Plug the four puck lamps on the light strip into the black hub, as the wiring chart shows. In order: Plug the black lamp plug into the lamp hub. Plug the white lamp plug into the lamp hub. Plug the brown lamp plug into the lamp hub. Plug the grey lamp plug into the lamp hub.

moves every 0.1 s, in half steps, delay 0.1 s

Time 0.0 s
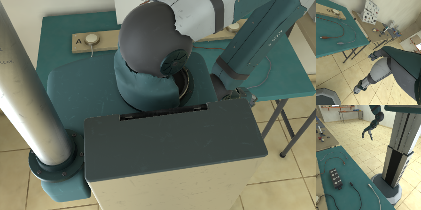C556 R555693374500600501586500551096t515488623i521606624m504606625e569563378

hold
B497500504
B490500513
B480500526
B469499539
B460498551
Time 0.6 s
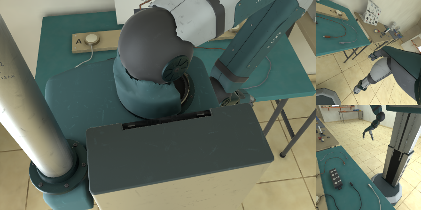C556 R553693372500600500584500555096t515488623i521606624m504606625e568563376

B452497560
R500500500 B446497567
R499500501 B441496573
B439496577
B438495578
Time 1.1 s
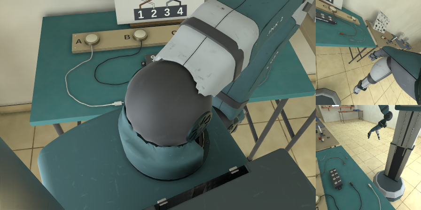C556 R546693356500600501568500573096t515488623i521606624m504606625e560563366

B439496577
B441496573
B446496567
B453497559
B461498548
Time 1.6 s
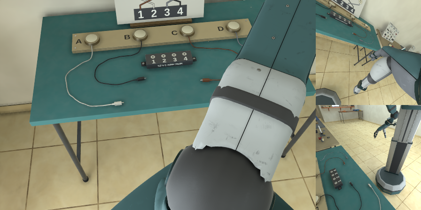C556 R544693338499600501546500589096t515488623i521606624m504606625e554563350

B469498537
R500500503 B479499526
B490499512
B501499504
R497502503 B510499505
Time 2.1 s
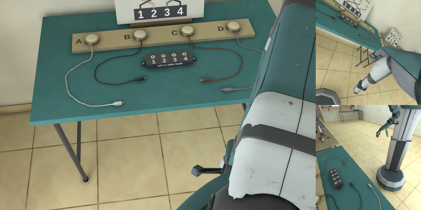C556 R545692331499600501537500593096t515488623i521606624m504606625e554563343

B520500512
B529500519
B538500523
B546501526
B554501531
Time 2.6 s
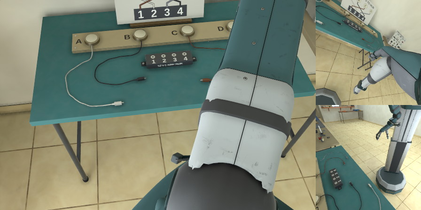C556 R531693340499600500533500595096t515488623i521606624m504606625e542563351

B560502533
B564502535
B568502536
B570503536
B572503538
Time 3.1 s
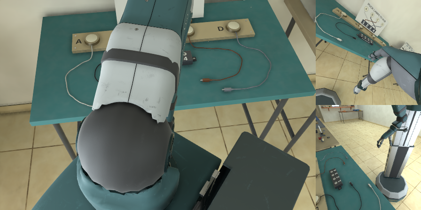C556 R496693361499600500521500598096t515488623i521606624m504606625e507563372

B572503537
B570503535
B567503534
B563502530
B558502527
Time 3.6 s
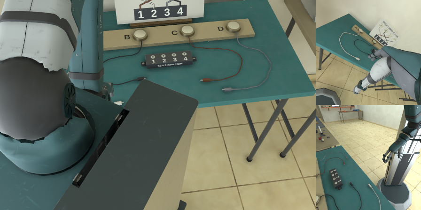C556 R454693378499600500508500600096t515488623i521606624m504606625e463563391

B552502525
B544501522
B536501516
B527501513
B518501509
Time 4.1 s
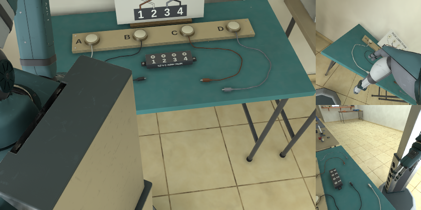C556 R425693387500600500500500600096t515488623i521606624m504606625e431563400

hold
hold
hold
hold
hold
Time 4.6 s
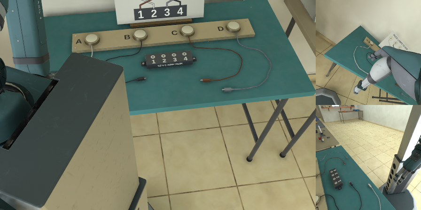C556 R422693387499600500499500600096t515488623i521606624m504606625e426563402

hold
hold
hold
hold
hold
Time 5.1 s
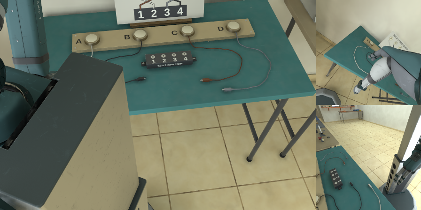C556 R422693387499600500499500600096t515488623i521606624m504606625e426563402

B500500500
hold
hold
hold
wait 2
Ri499500500m500490500
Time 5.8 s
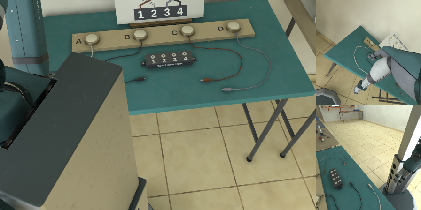C556 R422693387499600500499500600096t515488623i521606624m504606625e426563402

Ri497500500m500466493
Ri495500500m501445471
Ri495500500m502452457
Rm502474462
hold
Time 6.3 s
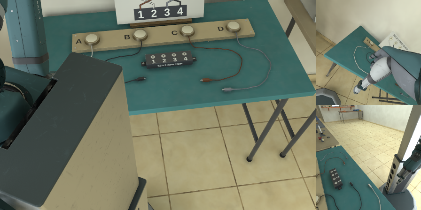C556 R422693387499600500499500600075t515488623i516605624m505551598e426563402

Rm500497492
Rm500500495
hold
hold
R504498516501500499500t500508502i500486502
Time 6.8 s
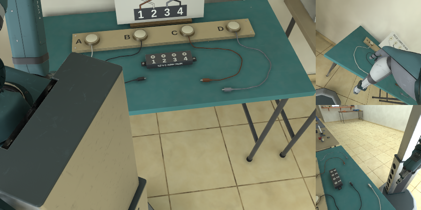C556 R422693387499600500499500600072t515488623i515605624m506544575e426563402

R512494537501498496500t500512502i500483502
R523490565503496491500t500512501i500485501
R532488590503496489500t500511500i500489500
R536486606503494489500t500509500i500490500
R539482611503492486500t500510500i500489500
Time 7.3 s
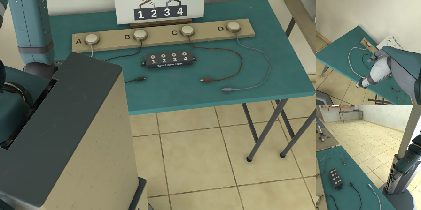C556 R426691400505600502496498600048t515502625i515586626m506544575e430555399

R547480609504492484500t500510500i500489500
R554480604506492483500t500509500i500488500
R564480600504492482500t500509500i500494500
R574480593503492480500t500509500i500495500
R583478581504492479500t500510500
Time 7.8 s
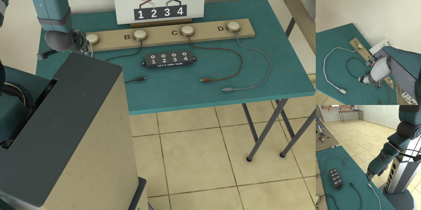C556 R440686428519598506489496599026t515516625i515570626m506544575e437547395

R588476573503492477500t500507499i501490498m500500499
R595476563503492477500i500499499
R597478550501492476500
R588480531501494479500
R575482515501496482500m500500501
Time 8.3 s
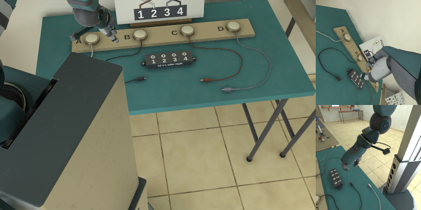C556 R464680447537592509481498598014t515526624i516566625m506544574e448546393

R552488507501496487500
R533492504500498492500
R516496501
hold
R501500499
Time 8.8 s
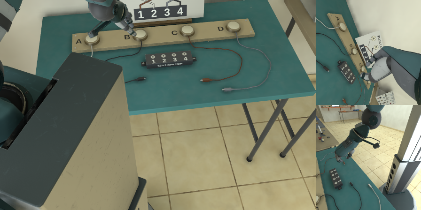C556 R477677450546588511478500598015t515526624i516567625m506544575e453545391

R501500499
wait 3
R500502500
R500510500e500510500
R500520500e500520500
R500528500e499530499
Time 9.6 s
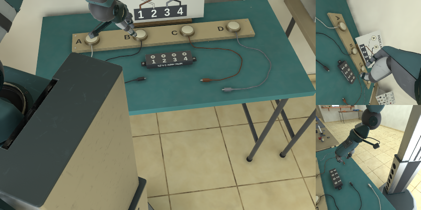C556 R477678449546588511478500598015t515526624i516567625m506544575e453546391

R500536500e499538499
R499546499e500546500
R500554500e501554504
R500556500e501554504
R500552500e500552503
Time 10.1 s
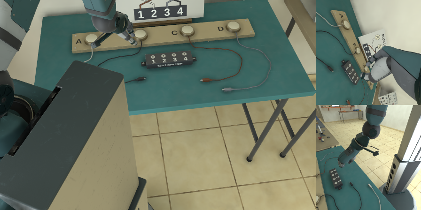C556 R477689449546588510478500598015t515526624i516567625m506544575e453557391

R499546499e500546500
R499544499e500544500
R500544500e500544500
R500546500e500546500
R500544500e500544500
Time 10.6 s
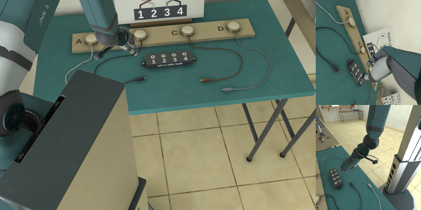C556 R477702449546588511478500598015t515526624i516567625m506544575e453570392

R500540500e500542500
R500542500e500542500
R500544500e500544500
R500544500e500544500
R500542500e500542500
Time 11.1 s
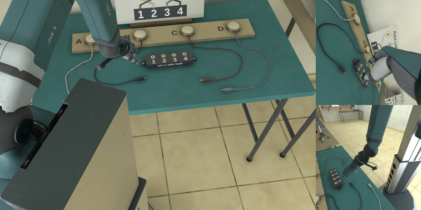C556 R477714449546588510478500598015t515526624i516567625m506544575e453582392

R500540500e500540500
R500538500e500540500
R500540500e500540500
R500538500e500540500
R500538500e500538500
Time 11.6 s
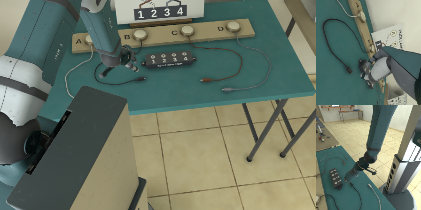C556 R477725449546588510478500598015t515526624i516567625m506544575e453593392

R500536500e500538500
R499536499e499536499
R499528499e497530494
R500518500e499520496
hold
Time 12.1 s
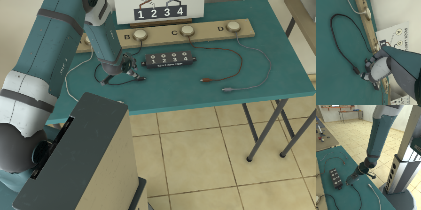C556 R477734449546588511478500598015t515526624i516567625m506544575e453602391

hold
hold
hold
hold
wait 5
R503510500500498497500
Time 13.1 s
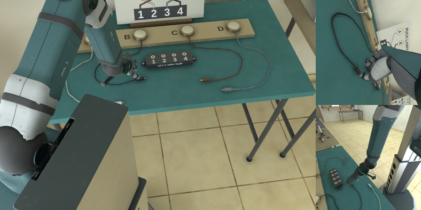C556 R477735449546588510478500598015t515526624i516567625m506544575e453603391

R507520501
R510528501501498496500
R510532501
R507532501
R503528500501500499500
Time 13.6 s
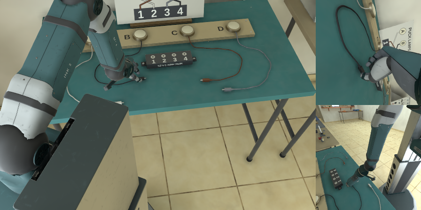C556 R479741450549587511477500597015t515526624i516567625m506544575e455608393

R500520500
R500514500
hold
Ri500501500
Rt501505499i501496499m500500498
Rt501510498i501491498m500500497
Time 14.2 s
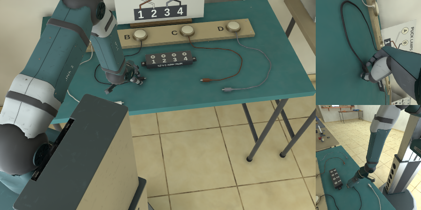C556 R479745450549586512477500597015t515526624i515567625m506544575e455612394

Rt501513497i501488497m500500497
Rt501510498m500500497
Rt500502500i500498500m500500497
R500502500t500494502i499505502m500500497
R500504500t500492502i499507502m500500497
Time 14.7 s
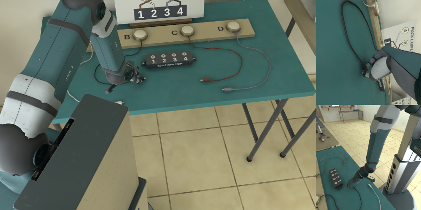C556 R479745450549586512477500597002t515535622i516560623m506544570e455613394

Rm500499500
R500506500m500500503
hold
hold
R500504500t501497501m500500502
Rt501501501i500500501
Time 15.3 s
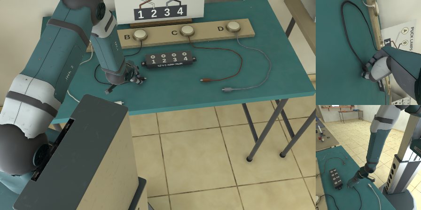C556 R479745450549586512477499597009t514529624i515563624m507544572e455613394

Rt502506499i501496499
R500504500t502510498i501491498m500500497
Rt502512497i502489497
Rm500500497
Rt502508498i501492498m500500497
Rm500500497
Rt501509497i501491497m500500497
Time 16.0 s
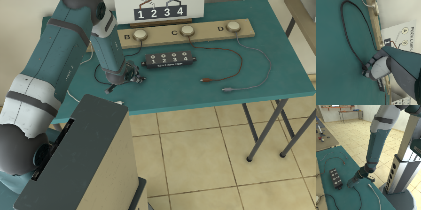C556 R479745450549586512477499597001t515535623i516559624m507544568e455613394

Rm500500497
R499500499
R499490499
R503474500t502509497m500501498
R511454503504510507500t502505499i501495499
R521440504509520514500t501502500i500498500
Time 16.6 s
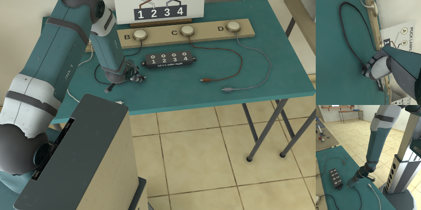C556 R479742450549586512477500597001t515536623i516559624m507544564e455610394

R535446507514532523500m500500501
R544460510520540528500t500503499i500496499
R550472510523544531500t500504499m500500502
R550478510524544532500
R551482508526542531500
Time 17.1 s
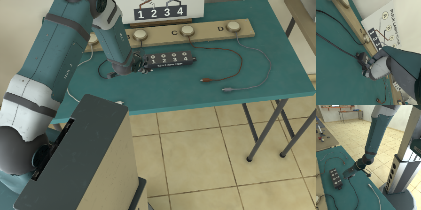C556 R487731452533593513508484598002t515535624i516559625m507544564e459602388

R552484507526542531500
R551484505527542532500
R551486505528540531500
R550488507531538531500
R550488507531538531500i501495499
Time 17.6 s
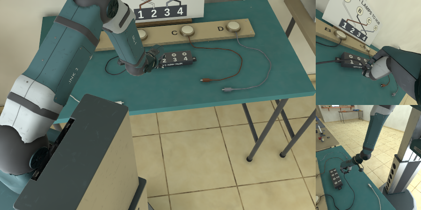C556 R500726455512595528550470581002t515535624i516559625m507545565e465603386

R551490505531538534500i501496499
R551490505531536534500i501495499
R551492508533536532500t501506498i501494498
R550494510536534532500t501505499i500496499
R550496510536534532500t501506498i500495498m500500499
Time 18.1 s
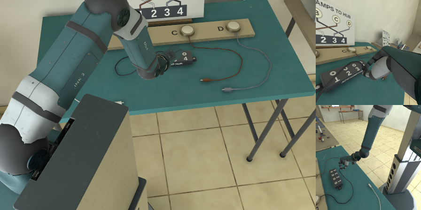C556 R512723458498585552582471549002t514535624i516559625m507545565e471608384

R550498512536532532500t501507498i501493498
R548502517536530532500t501509497i501492497m500500498
R545506519536528532500t502510497i502491497
R540506517531524528500t502511497i502490497
R533506515526518522500
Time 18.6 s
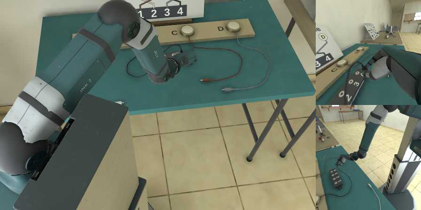C556 R524722463494562578598489517001t514535624i516558625m507545563e477616384

R523504511517512514500t501506498i500493498
R514504506511508508500t501503499i500497498
Rm500500501
Ri501497499m500500502
R501500499500500500500
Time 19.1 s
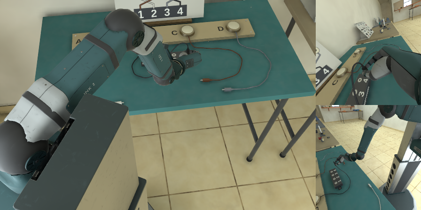C556 R529723466495549587600500506002t514535624i516559624m507545563e478622385

hold
R500500500
hold
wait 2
R499506504501500501500
R497514511503500503500
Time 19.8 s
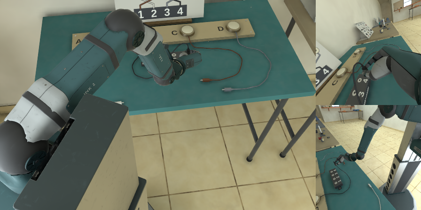C556 R529723466495549587600500506002t514535624i516559625m507545565e478622385

R494522520503500506500
R495526525503500506500
R495528528504500504500
R496524530504500504500
R496516533503498503500
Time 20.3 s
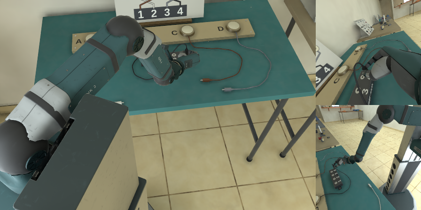C556 R528729472493546588600503506002t514535624i516559625m507545565e477629387

R496508533501498501500
R497504523t502504499i500496499
R499500513500498500500
R500500506
R500500503
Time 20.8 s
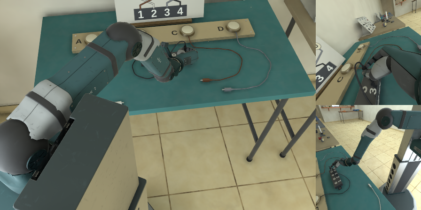C556 R527731478491545589600505508002t515535624i516559625m507545565e476635389

R500504500
R500508500
R500510500
R499510499
R501508499
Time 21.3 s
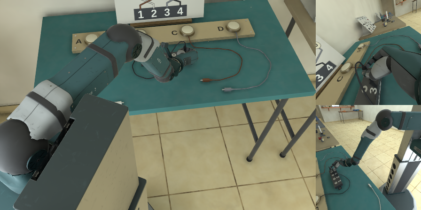C556 R527732479491545589600505508002t515535624i516559625m507545565e476637389

R501506499
hold
R500504500
Rt500505499i500494498
Rt500507499i501493498m500500499
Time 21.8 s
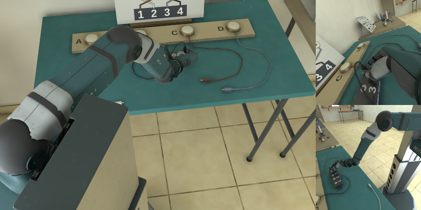C556 R527734479491545589600505508002t516535624i516559625m507545565e476638389

Rt500508498i501492497
Rt500509497i501491497
Rt500510496i502490496
Rt500511496i502489496m499501499
Rt500513495i502487495
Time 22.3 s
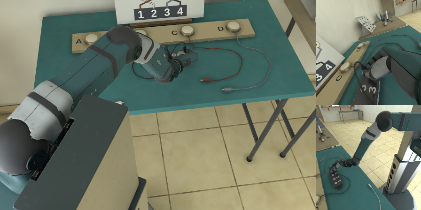C556 R527734479491545589600505508001t516535624i516558624m507545564e476638389

Rt501519493i503482493
Ri503482492
Rt501519493
Ri503482492
R497504500
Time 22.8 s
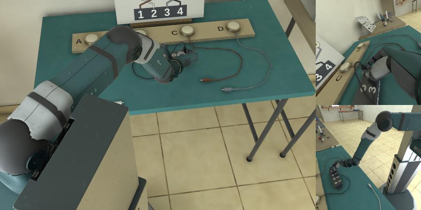C556 R527734479491545589600505508001t516535624i516557624m506546563e476638389

R497508500
R500512500
R500516500
R497518500
R497520500
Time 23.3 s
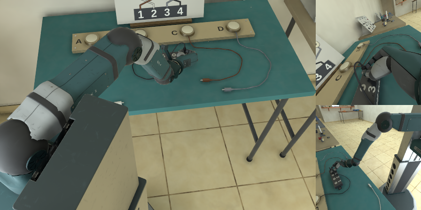C556 R527735479491545589600505508001t516535624i516557624m506546563e476639389

R499520501
R499520501
R499516501
Rt498520492
hold
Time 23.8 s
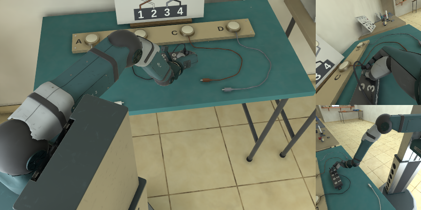C556 R527736479491544589600504508001t517535624i516557624m506546563e476641389

hold
hold
R497506500
R499500501t498515495i502486495
R499500501t500505499i501495499
Rt501499500i500501500
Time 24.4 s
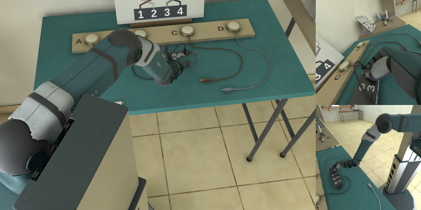C556 R527736479491545589600505508001t516535624i516557624m506546563e476640389

Rt501497500i500502500
Rt501496500i500503500
Rt500497500
hold
hold
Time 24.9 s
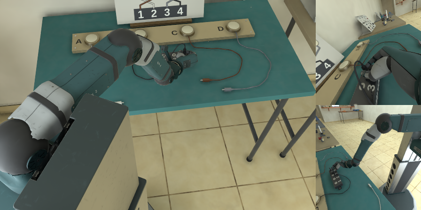C556 R527736479491545589600505508007t517531624i516561625m506546563e476640389

hold
Rt500499500m500500501
Rt499498500i499502500m500501503
Ri499503500m500498507
Rt498498500m500498508
R500500497i500502501
R501496490m500501503
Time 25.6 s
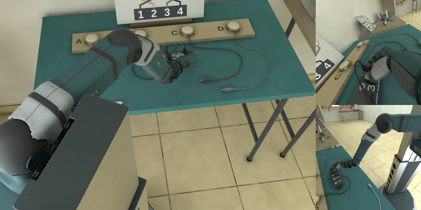C556 R527736479491545589600505508010t516529624i515565625m506543570e476640389

R501488479500502500500m500500502
R503478460500504500500m500500502
R498470442497504497500m500500502
R474464432486496489500
R449462432476486479500m500500501
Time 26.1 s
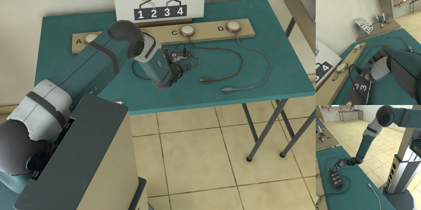C556 R527731469493547588600503506012t515528624i516566626m506544573e478632387

R430468445469476472500
R422476460464472471500t500498501i500502500
R419482468463468469500
R419486471463466469500t500498500
R421488472466464469500
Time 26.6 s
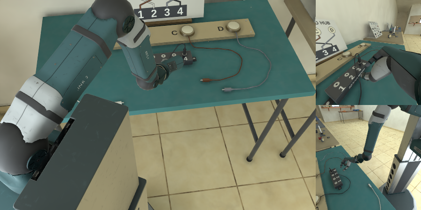C556 R509725455491572568594483530014t515526625i516567626m506544574e473612385

R421490472467464471500
R423492469467464471500
R425492468467462471500
R428494468470462471500
R428498465470460471500
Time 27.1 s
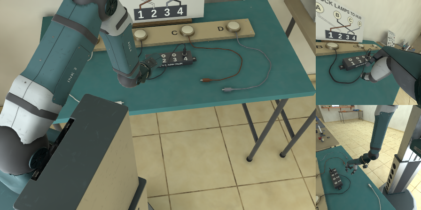C556 R490723445496591541572474564015t515526624i516568626m506544574e465600384

R429502464472460472500
R432504464473460470500
R433506462474458472500
R435510461474458472500
R437518458476458473500
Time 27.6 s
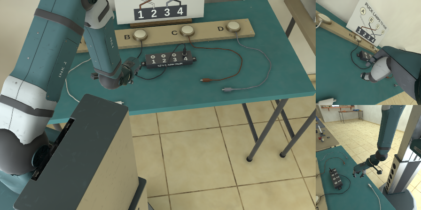C556 R474725434511598519536478591015t515526624i516568626m506544574e456593383

R439524457477456472500
R443528458479456473500
R446532458480458475500
R454532461484464479500
R464524471487472485500
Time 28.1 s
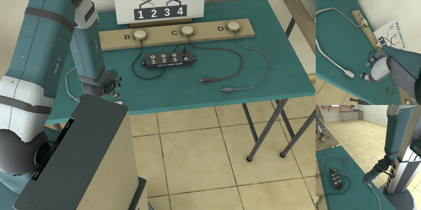C556 R460732422530595508494494600015t515526624i516568626m506544574e449594387

R474516480491480489500
R484510487496488493500
R491506494497494497500
hold
hold
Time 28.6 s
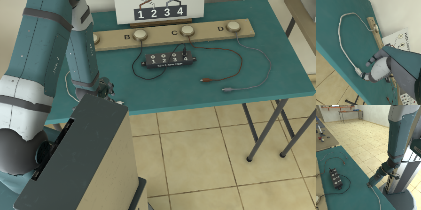C556 R455735418536593507480500598015t515526624i516568626m506544574e446596389

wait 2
R504508501500502500500
R507518501
R510526501500504500500
R510530501
R507530501
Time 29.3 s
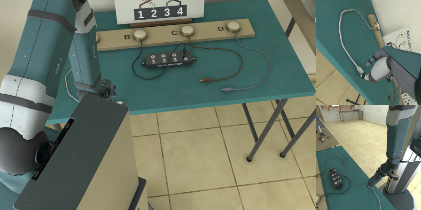C556 R457739419536593506482500598015t515526624i516568626m506544574e447600391

R504528501
R500520500
R500512500
hold
hold
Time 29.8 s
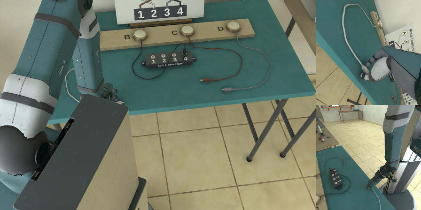C556 R458744419536593506483500598015t515526624i516567626m506544574e449606394

Rt500505500i499494500
Ri500494500
Ri500493499
Rt500504500i501492499
Ri501494500
Rt500503500i501495500
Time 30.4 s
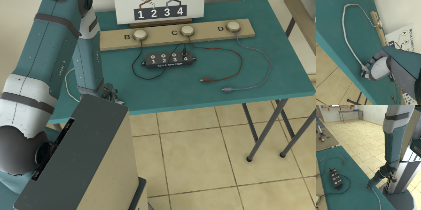C556 R458744419536593506483500598006t515531624i515561625m506544574e449606394

Rt500504500i501494500
Rt500502500i500498499
Rt500504499i501493498
Rt501508497i502489496m500500497
Rt501512496i502485495
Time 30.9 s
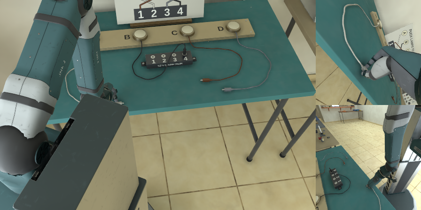C556 R458744419536593506483500598003t515533625i516558626m506544574e449606394

Rm500500497
Rt501513496m500500497
Rm500500497
Rm500500497
R499500499
R499490499m500500497
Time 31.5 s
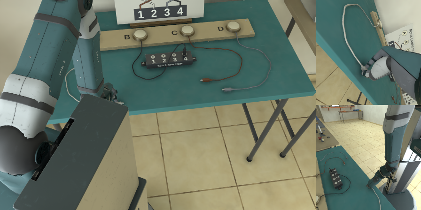C556 R458744419536593506483500598001t515534624i516556626m506544568e449606394

R501474501501502501500t501511497i502488496m500500497
R511452506506510506500t501507498i501492497m500500497
R521442510509522511500t501506499i501494498m500501498
R534448514514534520500
R543464520521542524500
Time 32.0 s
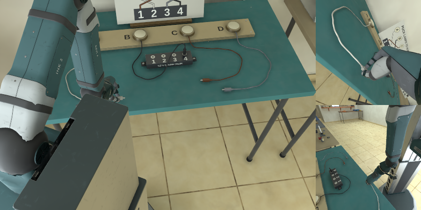C556 R460734420531595507494494600002t515533624i516556626m506545564e449598389

R547474521524544527500m500500501
R548480519524544527500
R550482518527544527500
R551484519528544528500t501507498i501493498
R551486519528542528500
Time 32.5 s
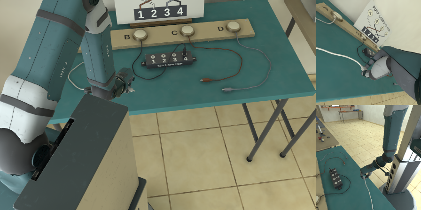C556 R472728426512597521536476590003t515533625i516557626m506545565e456595385

R551488519531540528500
R550490521531538528500t501506498i501493498
R550492521533538529500t501507498
R550490524534536531500t501508497i501492497m500500499
R550492524536534529500t501507498i501493498
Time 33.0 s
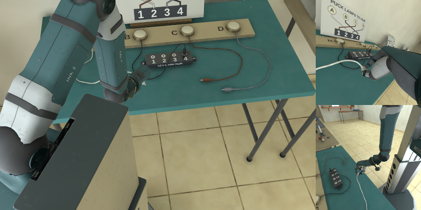C556 R484725433498589546572470562002t515533624i516557626m506545565e464599384

R550494529537532531500t501508497i501492497
R550496535538530532500t502510497i502491497m500500499
R550496544538528532500t502511497i502489496
R548498551540526534500t502512497i502488496m500500499
R546504565540522534500t502514496i502487495m500500499
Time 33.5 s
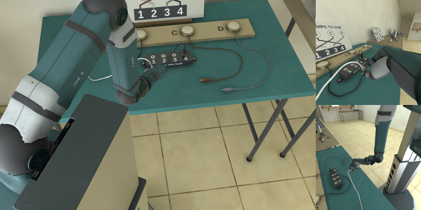C556 R496722444491566574593479530002t515534624i516556626m506545564e469607385

R542508575538518532500
R536508572533512527500
R527506561527510521500t502513496
R519504541518506515500
R511502525510504510500
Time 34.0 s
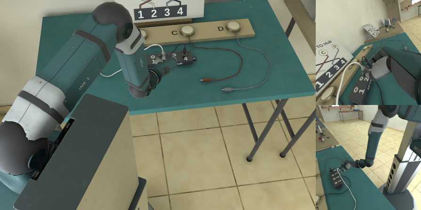C556 R505723462488538592599497514002t515534624i516556626m507545563e471621389

R506502511504502504500t502511496i501489496
R503500503t502507498i501493498
Rt502506498i501495498
Rm500500501
hold
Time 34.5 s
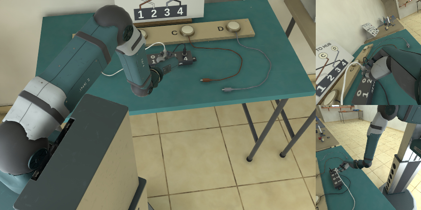C556 R506723465488535593599500513003t515533624i516557626m507545563e471623390

Rm500499502
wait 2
R499510507501500501500
R499520513
R497532523501498501500
R499536530501498501500
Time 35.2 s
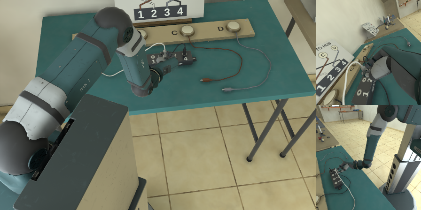C556 R506725466488534593599500513002t516534624i516557626m507544565e471626391

R497530537500498503500
R496518538500496503500t502507499i501492498
R496508530t502509498i501491497m500501499
R499504518t501507498i500492498m500501498
Rt501506498i501494498
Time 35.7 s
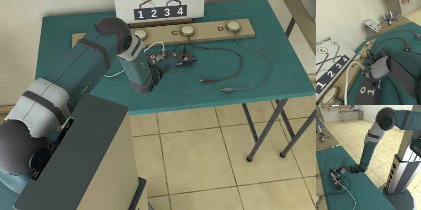C556 R505732475485533593599502516002t516534624i516557626m507544565e469634393

Rm500499500
R500502500m500500501
R500506500
R500510500
R500512500
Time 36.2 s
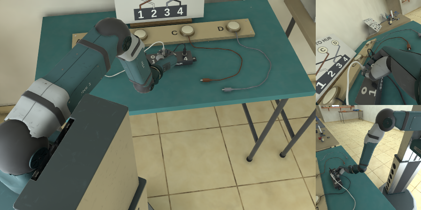C556 R505732476484533593599502516002t516533624i516557626m507545564e469635393

R500510500t500506499i501493498m500500501
R500508500
Rt500507498i501491497
Rt500509498i501490497m500500499
Rt500510497i501489496m500500498
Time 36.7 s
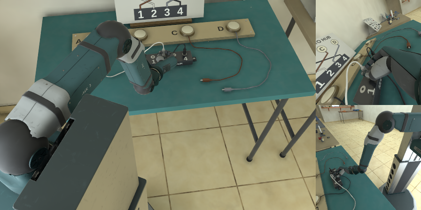C556 R505734476484533593599502516002t516533624i517556626m507545565e469637393

Rt500511497i502488496
R499504499t500513496i502486495
Rt500514496m500500499
hold
Ri502486495
Rt501516494i503483493
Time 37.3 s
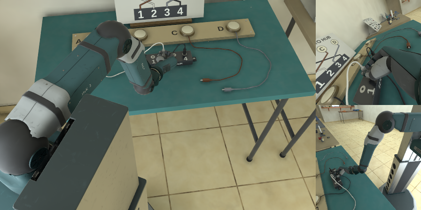C556 R505734476484533593599502516002t516534624i516556626m507545563e469637393

Rt501522492i504478490
Ri504477490
Rt501523492
hold
R500506500i503477489
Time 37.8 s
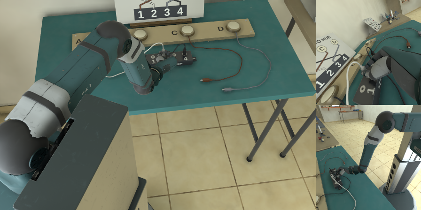C556 R505734476484533593599502516001t516534624i518555626m507545563e469637393

R500510500
R500514500
R500516500
R499518499
R499520499
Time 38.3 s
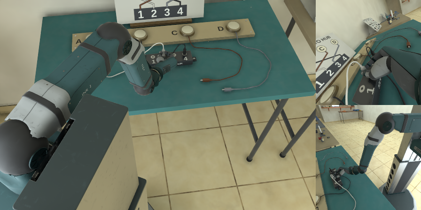C556 R505735476485533593599502516001t517534625i516555626m507545563e469639393

R497522500497500500500
hold
R497514500
hold
hold
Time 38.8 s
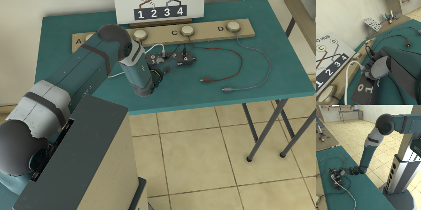C556 R505736476485533593599501516001t518534625i516555626m507545563e469640393

hold
hold
R499506501
R499500501t500523491i504477490
R499500501t500517494i503485494m500500502
Rt499504498i500499498m500499504
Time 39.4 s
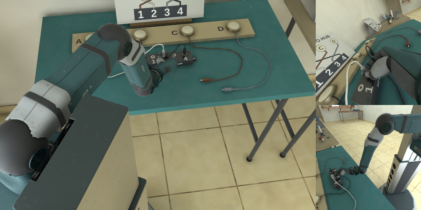C556 R505736476485533593599502516001t517534625i516555626m507545563e469639393

Rt498495500i498509500m500499509
Rt498494500i498510500m499501507
R500500500t498494500i498510500m499500507
Ri499504500m500499504
Rt500499500i500501500m500499503
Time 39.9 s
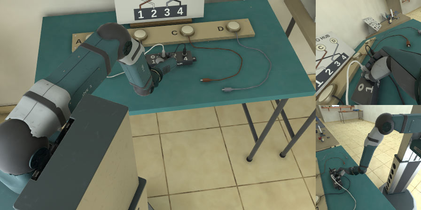C556 R505736476484534593599502516011t515528624i515565626m506545572e469639393

hold
R503496491m500500501
R503490480500502500500
R505480460500504500500
R505472443499506499500m500500499
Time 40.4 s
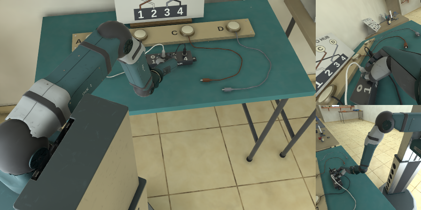C556 R506735473485534593599502515012t515527624i515566626m506543575e470637393

R502466432483502494500
R498466431466496489500
R490476448460490486500
R487488468460486486500
R489496483469488492500
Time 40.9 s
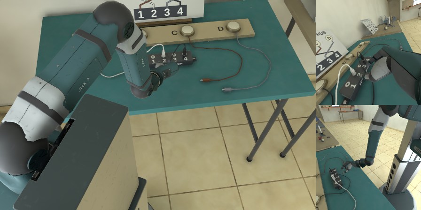C556 R505728457487555583598497517012t515527624i515566626m506543574e472619388

R493496490480492494500
hold
hold
R499500501499500501500
hold
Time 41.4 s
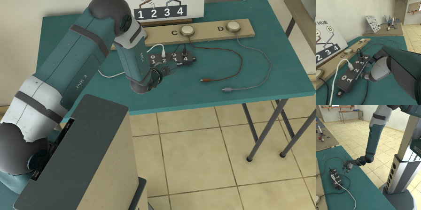C556 R504728455486565575597496522012t515527624i515566626m506543574e471613387

hold
hold
B497500502
B493500505
B487500508
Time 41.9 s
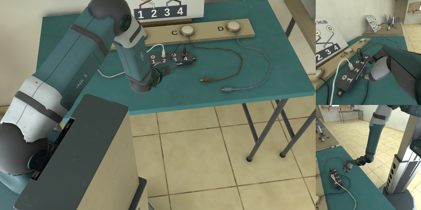C556 R504728455485565574597497523012t515527624i515566626m506543574e471613386

B482500512
B476500515
B471499519
B466499522
R500500500 B461499524
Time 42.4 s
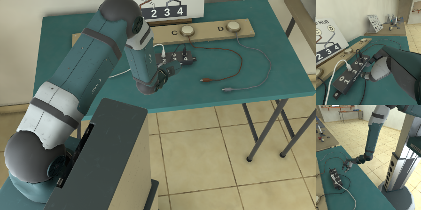C556 R507728454481565573596497528012t515527624i515566626m506543574e478613384

B456499526
B452499530
B448499533
R499500501 B444498535
B440498538
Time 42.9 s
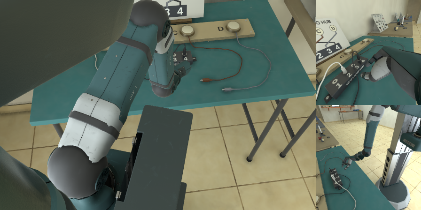C556 R516728453473565571592497538012t515527624i515566626m506543574e493613380

B437498539
B433497541
B432497543
B429497544
B427497544
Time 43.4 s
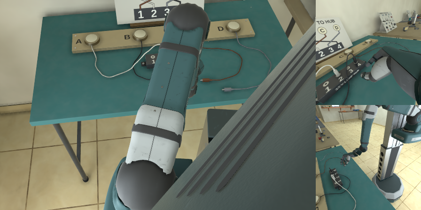C556 R527728453463565566586497552012t515527624i515566626m506543574e515613378

B425497546
B424497547
B424496548
B424496549
B423496547
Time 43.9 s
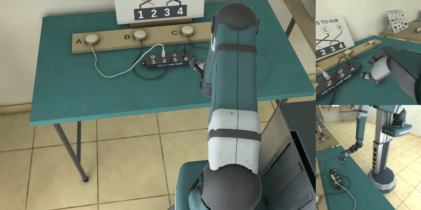C556 R539728454452565558575497566012t515527624i515566626m506543574e540613379

B423496546
B425497546
B426497545
B428497545
B429497545
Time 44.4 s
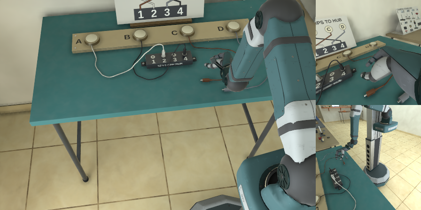C556 R552728459442565549563497578012t515527624i515566626m506543574e566613384

B432497542
B434497540
B438497538
B441497536
B445498533
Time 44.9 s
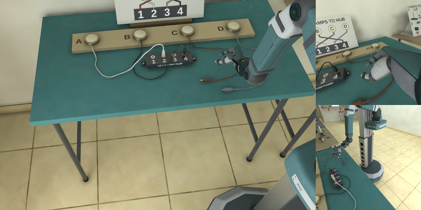C556 R562728464435565539550497587012t515527624i515566626m506543574e588613393

B449498530
B453498529
B457498526
R500500500 B462499522
B468499518
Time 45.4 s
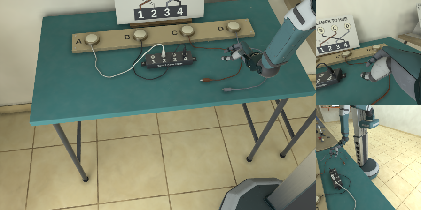C556 R568728469431565532540497592012t515527624i515566626m506543574e603613401

R500500500 B472499516
B478499512
B483499508
B488499506
B493499504
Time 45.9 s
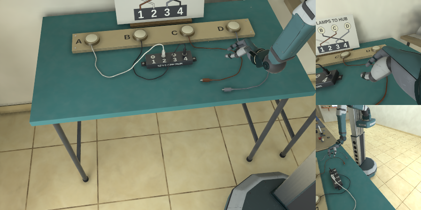C556 R572728472430565529535497594012t515527624i515566626m506543574e611613407

hold
hold
hold
hold
hold
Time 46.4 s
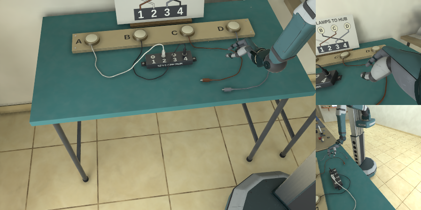C556 R573728472430565528535497594012t515527624i515566626m506543574e612613407

hold
hold
hold
hold
R493498487499496496500t500498500i500502500 B500500500
R483496475496490490500
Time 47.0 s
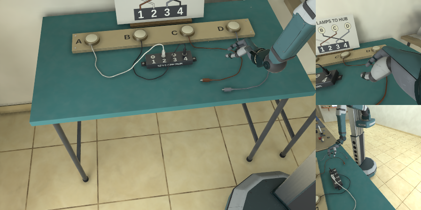C556 R572728472430565528535497594012t515527624i515566626m506543574e611613407

R469494452496482482500
R457496432493474476500
R454502421491470472500
R454508421491468472500
R464522434493474476500
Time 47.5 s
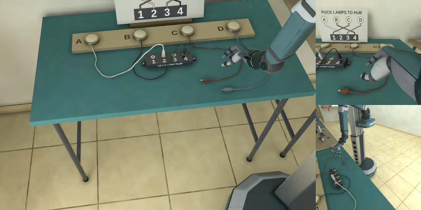C556 R565728458439578513517497598015t515526624i515568626m506543574e607606402

R473532451494480483500
R481530468497486489500
R489518480497492494500
R494508492
R497502497
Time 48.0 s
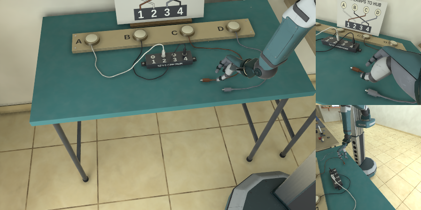C556 R559735446449586500501500600015t515525624i515568626m506543574e601606399

hold
hold
hold
R490506504500498500500
R477514509500496500500
R469522512500496500500
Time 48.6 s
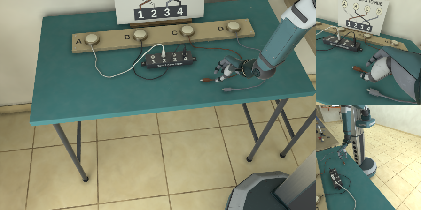C556 R557736447449586500500500600015t515525624i515568626m506543574e601607399

R468528513500496500500
R475532511
R484532507
R494526503
R500516500
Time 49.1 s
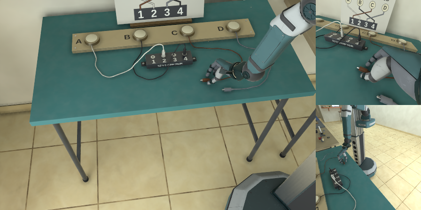C556 R551744449450586498497501600015t515525624i515568626m506543574e597615400

R500506500
Rt500506500i500495500
hold
Ri500494500
Rt499505500i500494500
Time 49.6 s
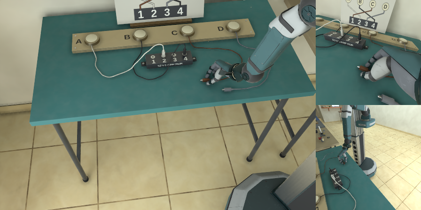C556 R551744449449586498497500600010t516529625i516564626m506543574e597617400

Rt499505500i500494500
Rt499505500i500493500
Rt499506500i501493500
Rt499504499i501495499
Rt499506498i501493497m500500499
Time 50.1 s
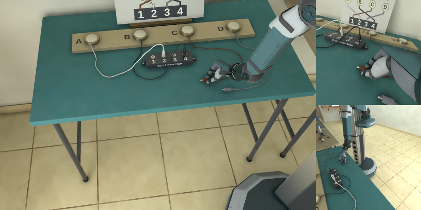C556 R551744449449586499497500600002t516534625i516558627m506543574e597617400

Rt500511496i502488495m500500497
Rt500515495i502485494
Rt500514495m500500497
Rm500500497
Rm500500497
hold
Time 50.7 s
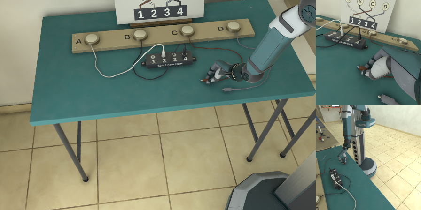C556 R551744449449586498497500600001t516534624i516557626m506544570e597617400

R501502499m500500497
R501492499
R500476500501498499500
R489452500508490494500t501512496i502488496m500500497
R476438502514480489500t500508498i501492498
R462446502521470481500t500506498i501494498m500501498
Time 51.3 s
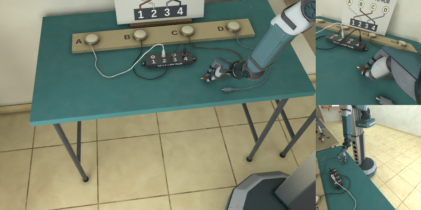C556 R550739449451587499494498600001t516535624i516557626m506544566e597612399

R451460502527462479500i501493498
R446470500530458476500
R446476498532458476500m500500501
R446480498535458476500
R446482498535458476500
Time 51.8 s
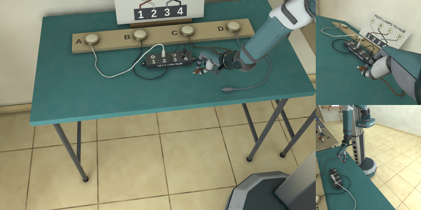C556 R539729450468594507460479589002t516534624i516557626m507545564e594606394

R446484498535460476500
R446486498535460476500t501508498i501492497
R446486498535462476500t501507499i501493498
R446486498537462477500t501508498
R448488499539464477500i501493498
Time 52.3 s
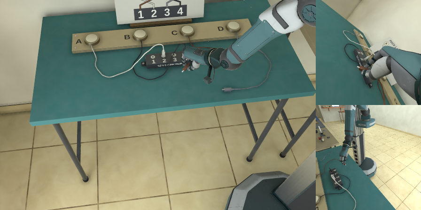C556 R526725451484594530425469559002t516534624i516557626m507545565e589608390

R449490500539464477500i501492497
R446492503541464476500t501508498i502490497m500500499
R446494506541466476500t501510497i502489496
R446496509542468477500t501511497i502488496m500500498
R446498512544468478500t501513496i502487495
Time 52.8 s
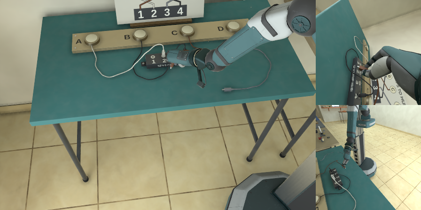C556 R512722453489581558405474519002t516534625i516557626m507545564e584613387

R446500520544470478500t501514495i502486495
R446504529542474477500
R454506530537478480500
R462506524531484486500
R475504517521488490500
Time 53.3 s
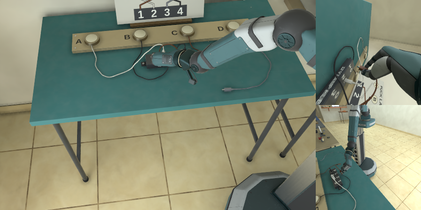C556 R499722460486557581401493488001t517535624i516557626m507545563e579625387

R485504510514494494500
R493500504t500509497i502490496
R497500500t500506499i501493498
R499498499500500500500m500500501
Rt500507498
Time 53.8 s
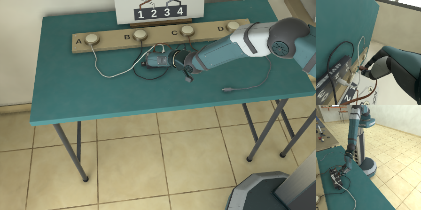C556 R495722463484548586402500482002t516534624i516557626m507545563e578630387

Rm500500502
hold
hold
R500510506
R499520513501500499500
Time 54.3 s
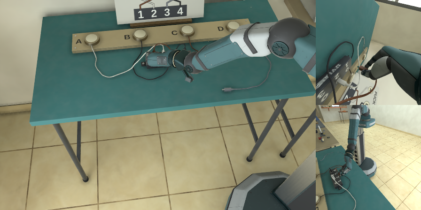C556 R494722463484548586402500482002t516534624i516558626m507545565e578630387

R497532523501502499500
R496534530
R495528534500502500500
R493518535500502500500t500508498i502491497m500500499
R496508530500502500500t500510497i502489496
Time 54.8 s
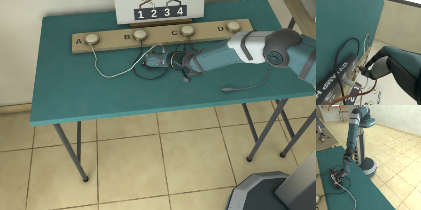C556 R494729470486548587401501484002t516534624i516558626m507545565e579641389

R497504520t500508498i502491497m500500498
R497500509501500501500t500507498i501493498
Rm499500500
R500502500m500500501
R500506500
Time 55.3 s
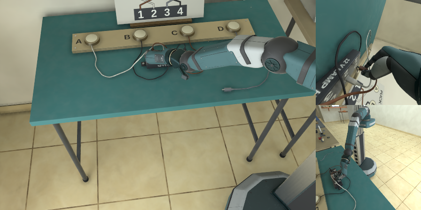C556 R493731474487547587401501485002t516534625i516557626m506545563e580647389

R500510500m500500501
R500512500
R501512499
R501508499
R500506500t501508498i501491497
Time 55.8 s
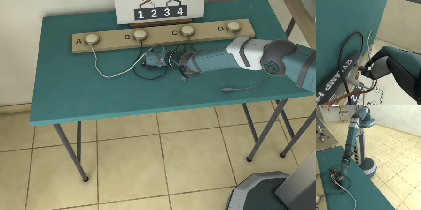C556 R493733474487547587401500485002t516534624i516558626m506545565e580650389

Rt501509497i501490496m500500499
Rt502511497i502489496
Rt502512497i502488496
Rt502513496i502487495m500500499
Rt502514496i502486495
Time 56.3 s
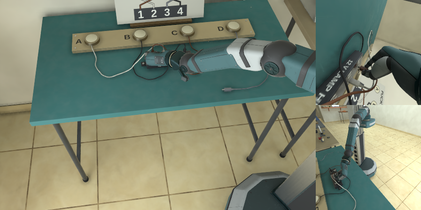C556 R493733474487547587401500485001t515535624i516557626m506545564e580650389

hold
hold
R503504500t503519493i503480492
R506504500t504522491i504478490
Ri505477490
R503504500
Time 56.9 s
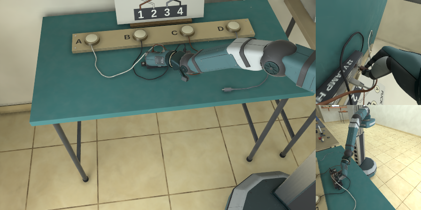C556 R493733474487547587401500485000t516536624i516557626m506545563e580650389

R503508500
R503512500499500499500
R503516500
R504518501
R504522501
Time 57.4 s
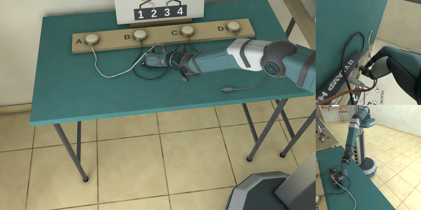C556 R494734474487547587401500485000t516536624i516557626m506545563e580651389

R504524501
R506526500
R506526500
hold
R508518500
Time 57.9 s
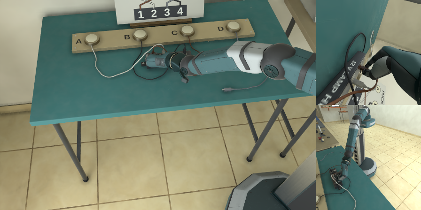C556 R493735474487546588401500485000t515536624i516558626m506545563e581653389

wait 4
Rt506519493
hold
hold
R506508500
R503502500t504515495i503481493
R503502500t501505498i501493498
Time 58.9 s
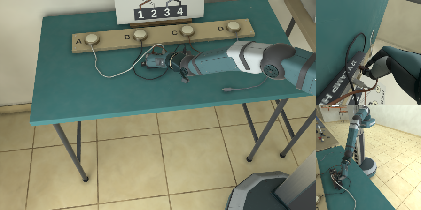C556 R494735474487547588401500485000t515537624i516558626m506545563e581653389

R503502500t499499500i500501500
Rt499497500i499503500
Rt499495500i499505500
Rt500492500i499507499m500500502
Rt501495500m500499507
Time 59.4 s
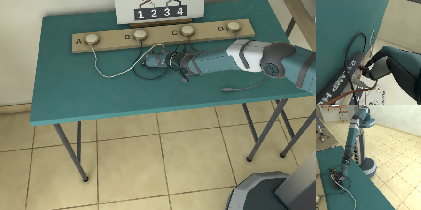C556 R494735474487547587401501485005t515533624i515562626m506545563e581652389

Rt501497500i500502499m500499505
hold
Rm500499504
Ri500499500
hold
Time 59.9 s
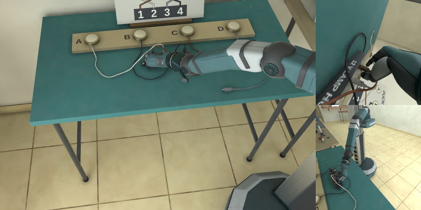C556 R494735474488547587401501485012t515528624i515567625m506543570e581652389

Rm500500502
R501500499m500501502
R503496491
R503490480500498500500
R505478460500496500500
R515470445497498503500
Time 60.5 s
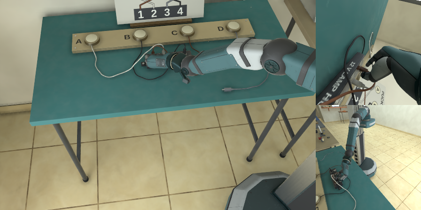C556 R494734471487547587401501484012t515528624i515566625m507543574e580648389

R539464440483506509500
R565464446470514513500
R580468464462524519500
R585476480458530520500t500498500i500502500
R583484490458532520500
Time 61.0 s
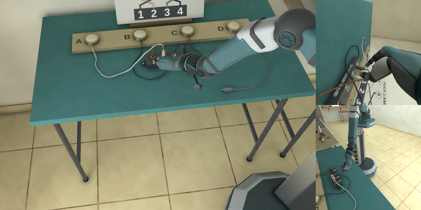C556 R508726457489564576401487497012t515528624i515566625m507543574e581623388

R583486492461534520500i500501500
R583490492461534520500
R583490492461536520500
R582492491462536521500
R581494487462538521500
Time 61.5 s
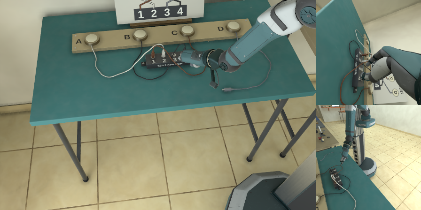C556 R530724453494586551409474533014t515526624i515568625m507543574e589608390

R579498485462538521500
R578498484465538521500
R578500484468540521500
R576502483468540521500
R576508480468540521500
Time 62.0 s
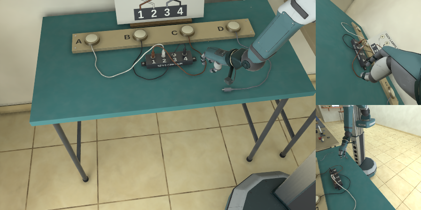C556 R549724447488596525434473570014t515526624i515568625m507543574e597599391

R575510478469542523500
R573516477470542521500
R572522475470542521500
R571530474473542521500
R566534473475540520500
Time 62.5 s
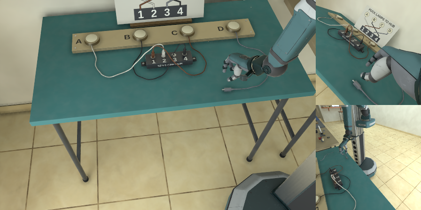C556 R568728440473596505470486594014t515526624i515568625m507543574e604596394

R558532476479534516500
R547526478483528514500
R531518486490520510500
R521512493493512504500
R511506497496506501500
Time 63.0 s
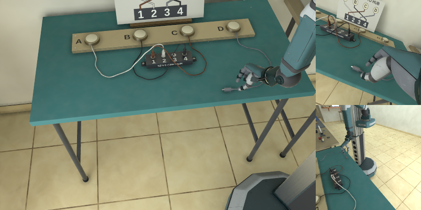C556 R579734434461592500497499600014t515526624i515568625m507543574e608600399

hold
hold
hold
hold
R490506504500498500500
R477514509500496500500
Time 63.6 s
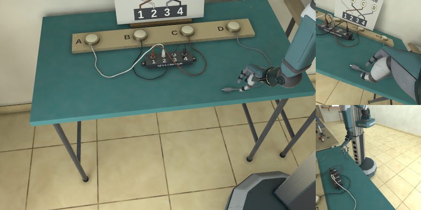C556 R580735434460592499498500600014t515526624i515568625m507543574e608600399

R469522512500494500500
R468528513500494500500
R475532511
R486532506500498500500
R493524501
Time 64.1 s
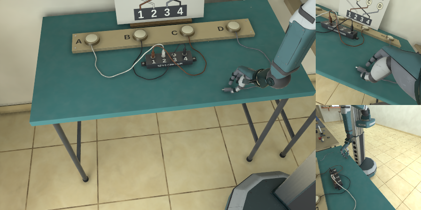C556 R573742437460592497494500600014t515526624i515568625m507543574e604606401

R497514500
R500508500
hold
Rt500504500i500496500
hold
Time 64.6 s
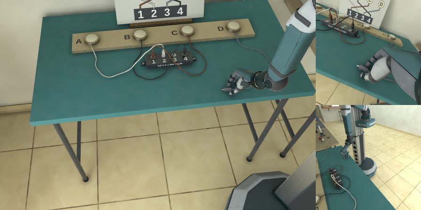C556 R572744437460592497494500600014t515526624i515567625m507543574e603610402

Ri500495500
R501502499t500503500i500495500
Rt500503501i501494500
Ri501494500
Rt500504500i501493500
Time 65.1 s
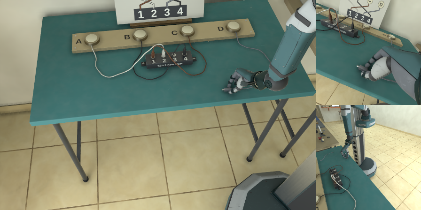C556 R572744437460592498494500600006t516531624i516561626m507543574e603610402

Rt499505500i500494500
Rt499503500i499499500
Rt500506498i501494497
Rt501510496i502489495m500500497
Rt501514495i503486495
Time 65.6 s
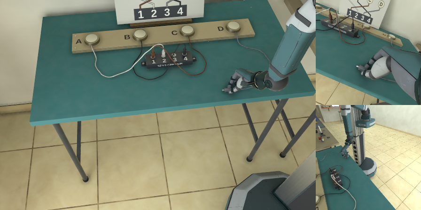C556 R572744437460592497494500600002t516533625i516557626m506543574e603610402

Rm500500497
Ri502488496m500500497
Rm500500497
Rm500500497
hold
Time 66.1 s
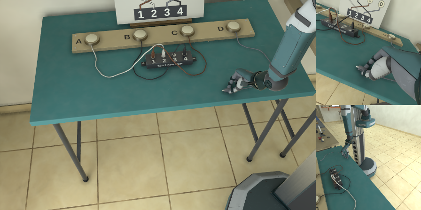C556 R572744437460592497494500600001t516534624i517556625m507544569e603610402

R500500500m500500497
R500490500
R499474501501498499500t501512496i501490496m500500497
R490452501507490496500t501508498i500494498
R480440503514480491500t501506498i500495498m500501498
R466446506521468484500m500501500
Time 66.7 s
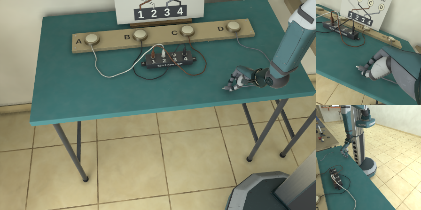C556 R571739437462592498491498600001t515534624i516557626m507544564e604605400

R453460507525460480500
R448472507530458479500m500500501
R449478506532458479500
R449480503534458477500
R449482503534458477500
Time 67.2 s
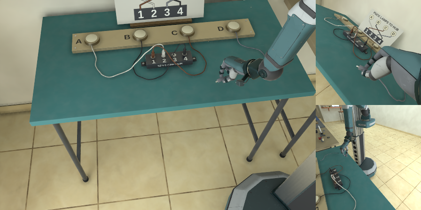C556 R561729440477597510457480588002t516534624i516557625m507545564e601599394

R449484503535460479500
R449486503535462479500i501493498
R451488505537462477500t501506499i501494498
R449490506538462479500i501493498
R449490509541464479500t501508498i501492498
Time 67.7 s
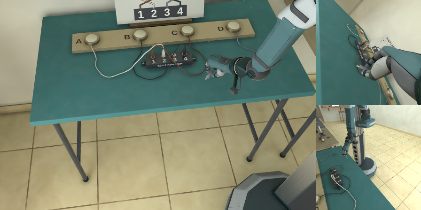C556 R549725442490593536424470557002t516534624i516557625m507544565e595600390

R448490510541466479500t501510497i502491497m500500499
R449492514542468477500t501511497i502489497
R449494517542468477500t501512496i502488495
R448496524544470476500t501513496i502487495m500501499
R446498531545472477500
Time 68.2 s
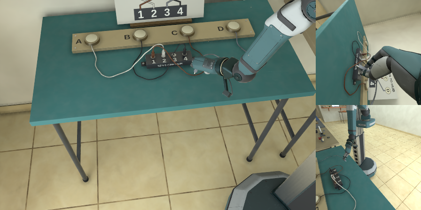C556 R536722447492575565405474519002t516534624i516557626m507544564e590605388

R444502546545476477500
R444506557544480478500
R451508558539484480500
R459508550532488484500
R472504534523492489500
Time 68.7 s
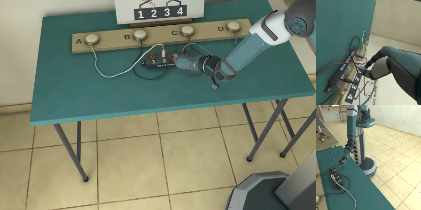C556 R521722461490547588401493492002t516534624i517556625m507545563e585617390

R483502520513496493500
R493500510506498497500t500511496i501489496
Rt500507498i500493498
Rt500506498i501495498
Ri501494498m500499501
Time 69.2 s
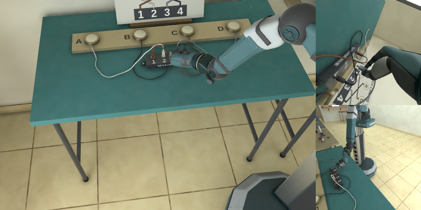C556 R517722466489537592401500488002t516534624i516557626m507545563e584623392

Rm500499502
Rt500506499
hold
hold
R499510504
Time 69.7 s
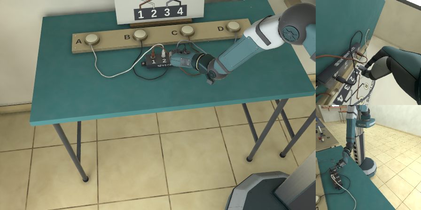C556 R517722466489537592401500488002t516534624i516557626m507544565e584623392

R499520513
R497530523501502501500
R496536530501502501500
R495530534500502500500
R493518535500502500500t500507498i501492498
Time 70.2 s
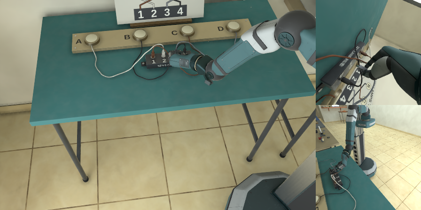C556 R517728471490536593401500489002t516534625i516557626m507544565e584631393

R495506528500502500500t500509497i501491497m500500499
R496502518t500507498i501492498
Rt500506498i501494498
R500500503
R500502500m500500501
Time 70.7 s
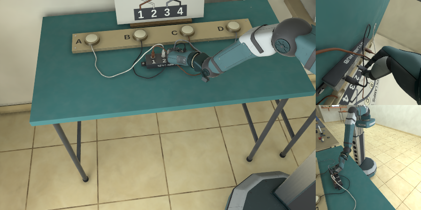C556 R516730477492536593400500491002t516534624i516557626m507544564e585637395

R500506500
R500510500
R500512500
R500510500
R501508499500500500500
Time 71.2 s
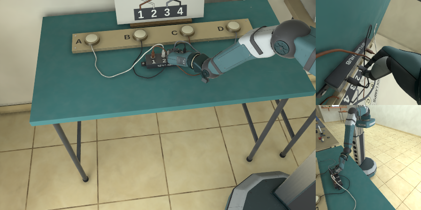C556 R516732477492536593400500491002t516534624i516557626m507545565e585638395

Rt500507498i501492497
R500506500t501509498i502490497m500500499
Rt501510497i502489496
Rt501511497i502488496m500500498
Rt502513496i502487495
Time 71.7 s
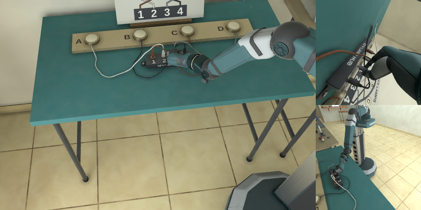C556 R516733477492536593400500491002t515534624i516557626m507545564e585639395

Ri502486495
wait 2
R503504500t503519493i504481492
R506504500t503522492i504478491
Ri503477490
hold
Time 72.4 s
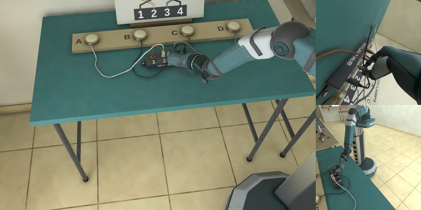C556 R516733477492536593400500491000t515536624i520557626m507545563e585639395

R501506501t503521492
R501508501t504519493i504479491m500501500
R503512500t504521492i504477490
R504516501
R504520501
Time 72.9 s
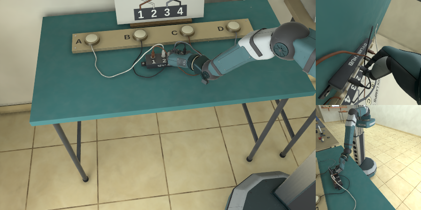C556 R516734477492536593400500491000t513536624i516557626m507545563e585640395

R504522501
R507522501
R507522501
R507520501
R509516503
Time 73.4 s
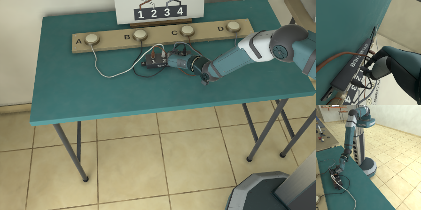C556 R516735477491535593400499491000t511536624i518558626m507545563e585642395

hold
hold
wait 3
R504506501
R503500500i503475489
Rt505514495i502482492m500499502
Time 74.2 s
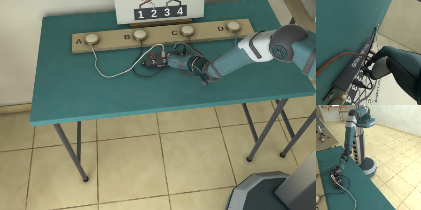C556 R516735477492536593400499491000t512536624i518558626m507545563e585642395

Rt504501499i500497497m500497505
Rt503493501i499507499m500499506
Rt502491501i498508500m499499508
R501500501i498507500m499500503
Rt500496500i498505500m500500502
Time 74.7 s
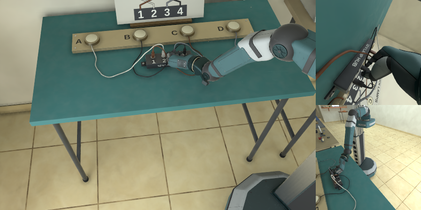C556 R517736477492536593400500491009t515530624i516564625m506543571e585641395

Rt500499500m500500502
R499498499
R500496492m500500502
R501492482500498500500
R504484465500496500500i499500500
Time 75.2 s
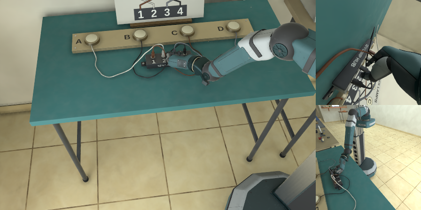C556 R516735476492536593400500491013t515527624i515568625m506543573e585641395

R507472450500496500500t500498500i500501500
R517460435500494500500
R529452425500494500500t500494500i500504500
R543444425500496500500
R553442432t500495500i500505500
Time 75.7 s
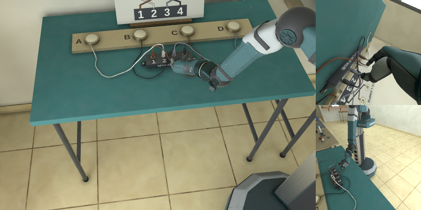C556 R521725460487536592401500486018t515524625i515570625m506543574e583625391

R555446442t500495500i500505500
R551454452500500500500t500495500i500504500
R538466467t500496500i500504500
R524480481
R513492493
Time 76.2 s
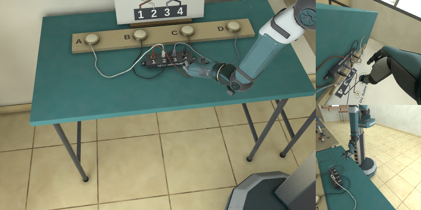C556 R532713446486536592401500485028t515517624i515577625m506543574e587607387

hold
R501498501
hold
hold
hold
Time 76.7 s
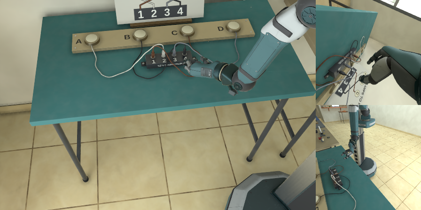C556 R533713446486536592401500485029t515516624i515578625m506543574e587605386

hold
hold
hold
hold
hold
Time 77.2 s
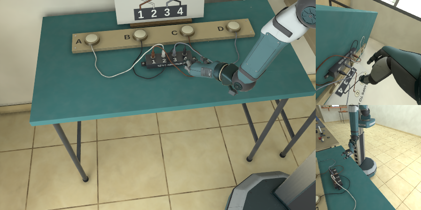C556 R533713446486536592401500485029t515516624i515578625m506543574e587605386

done
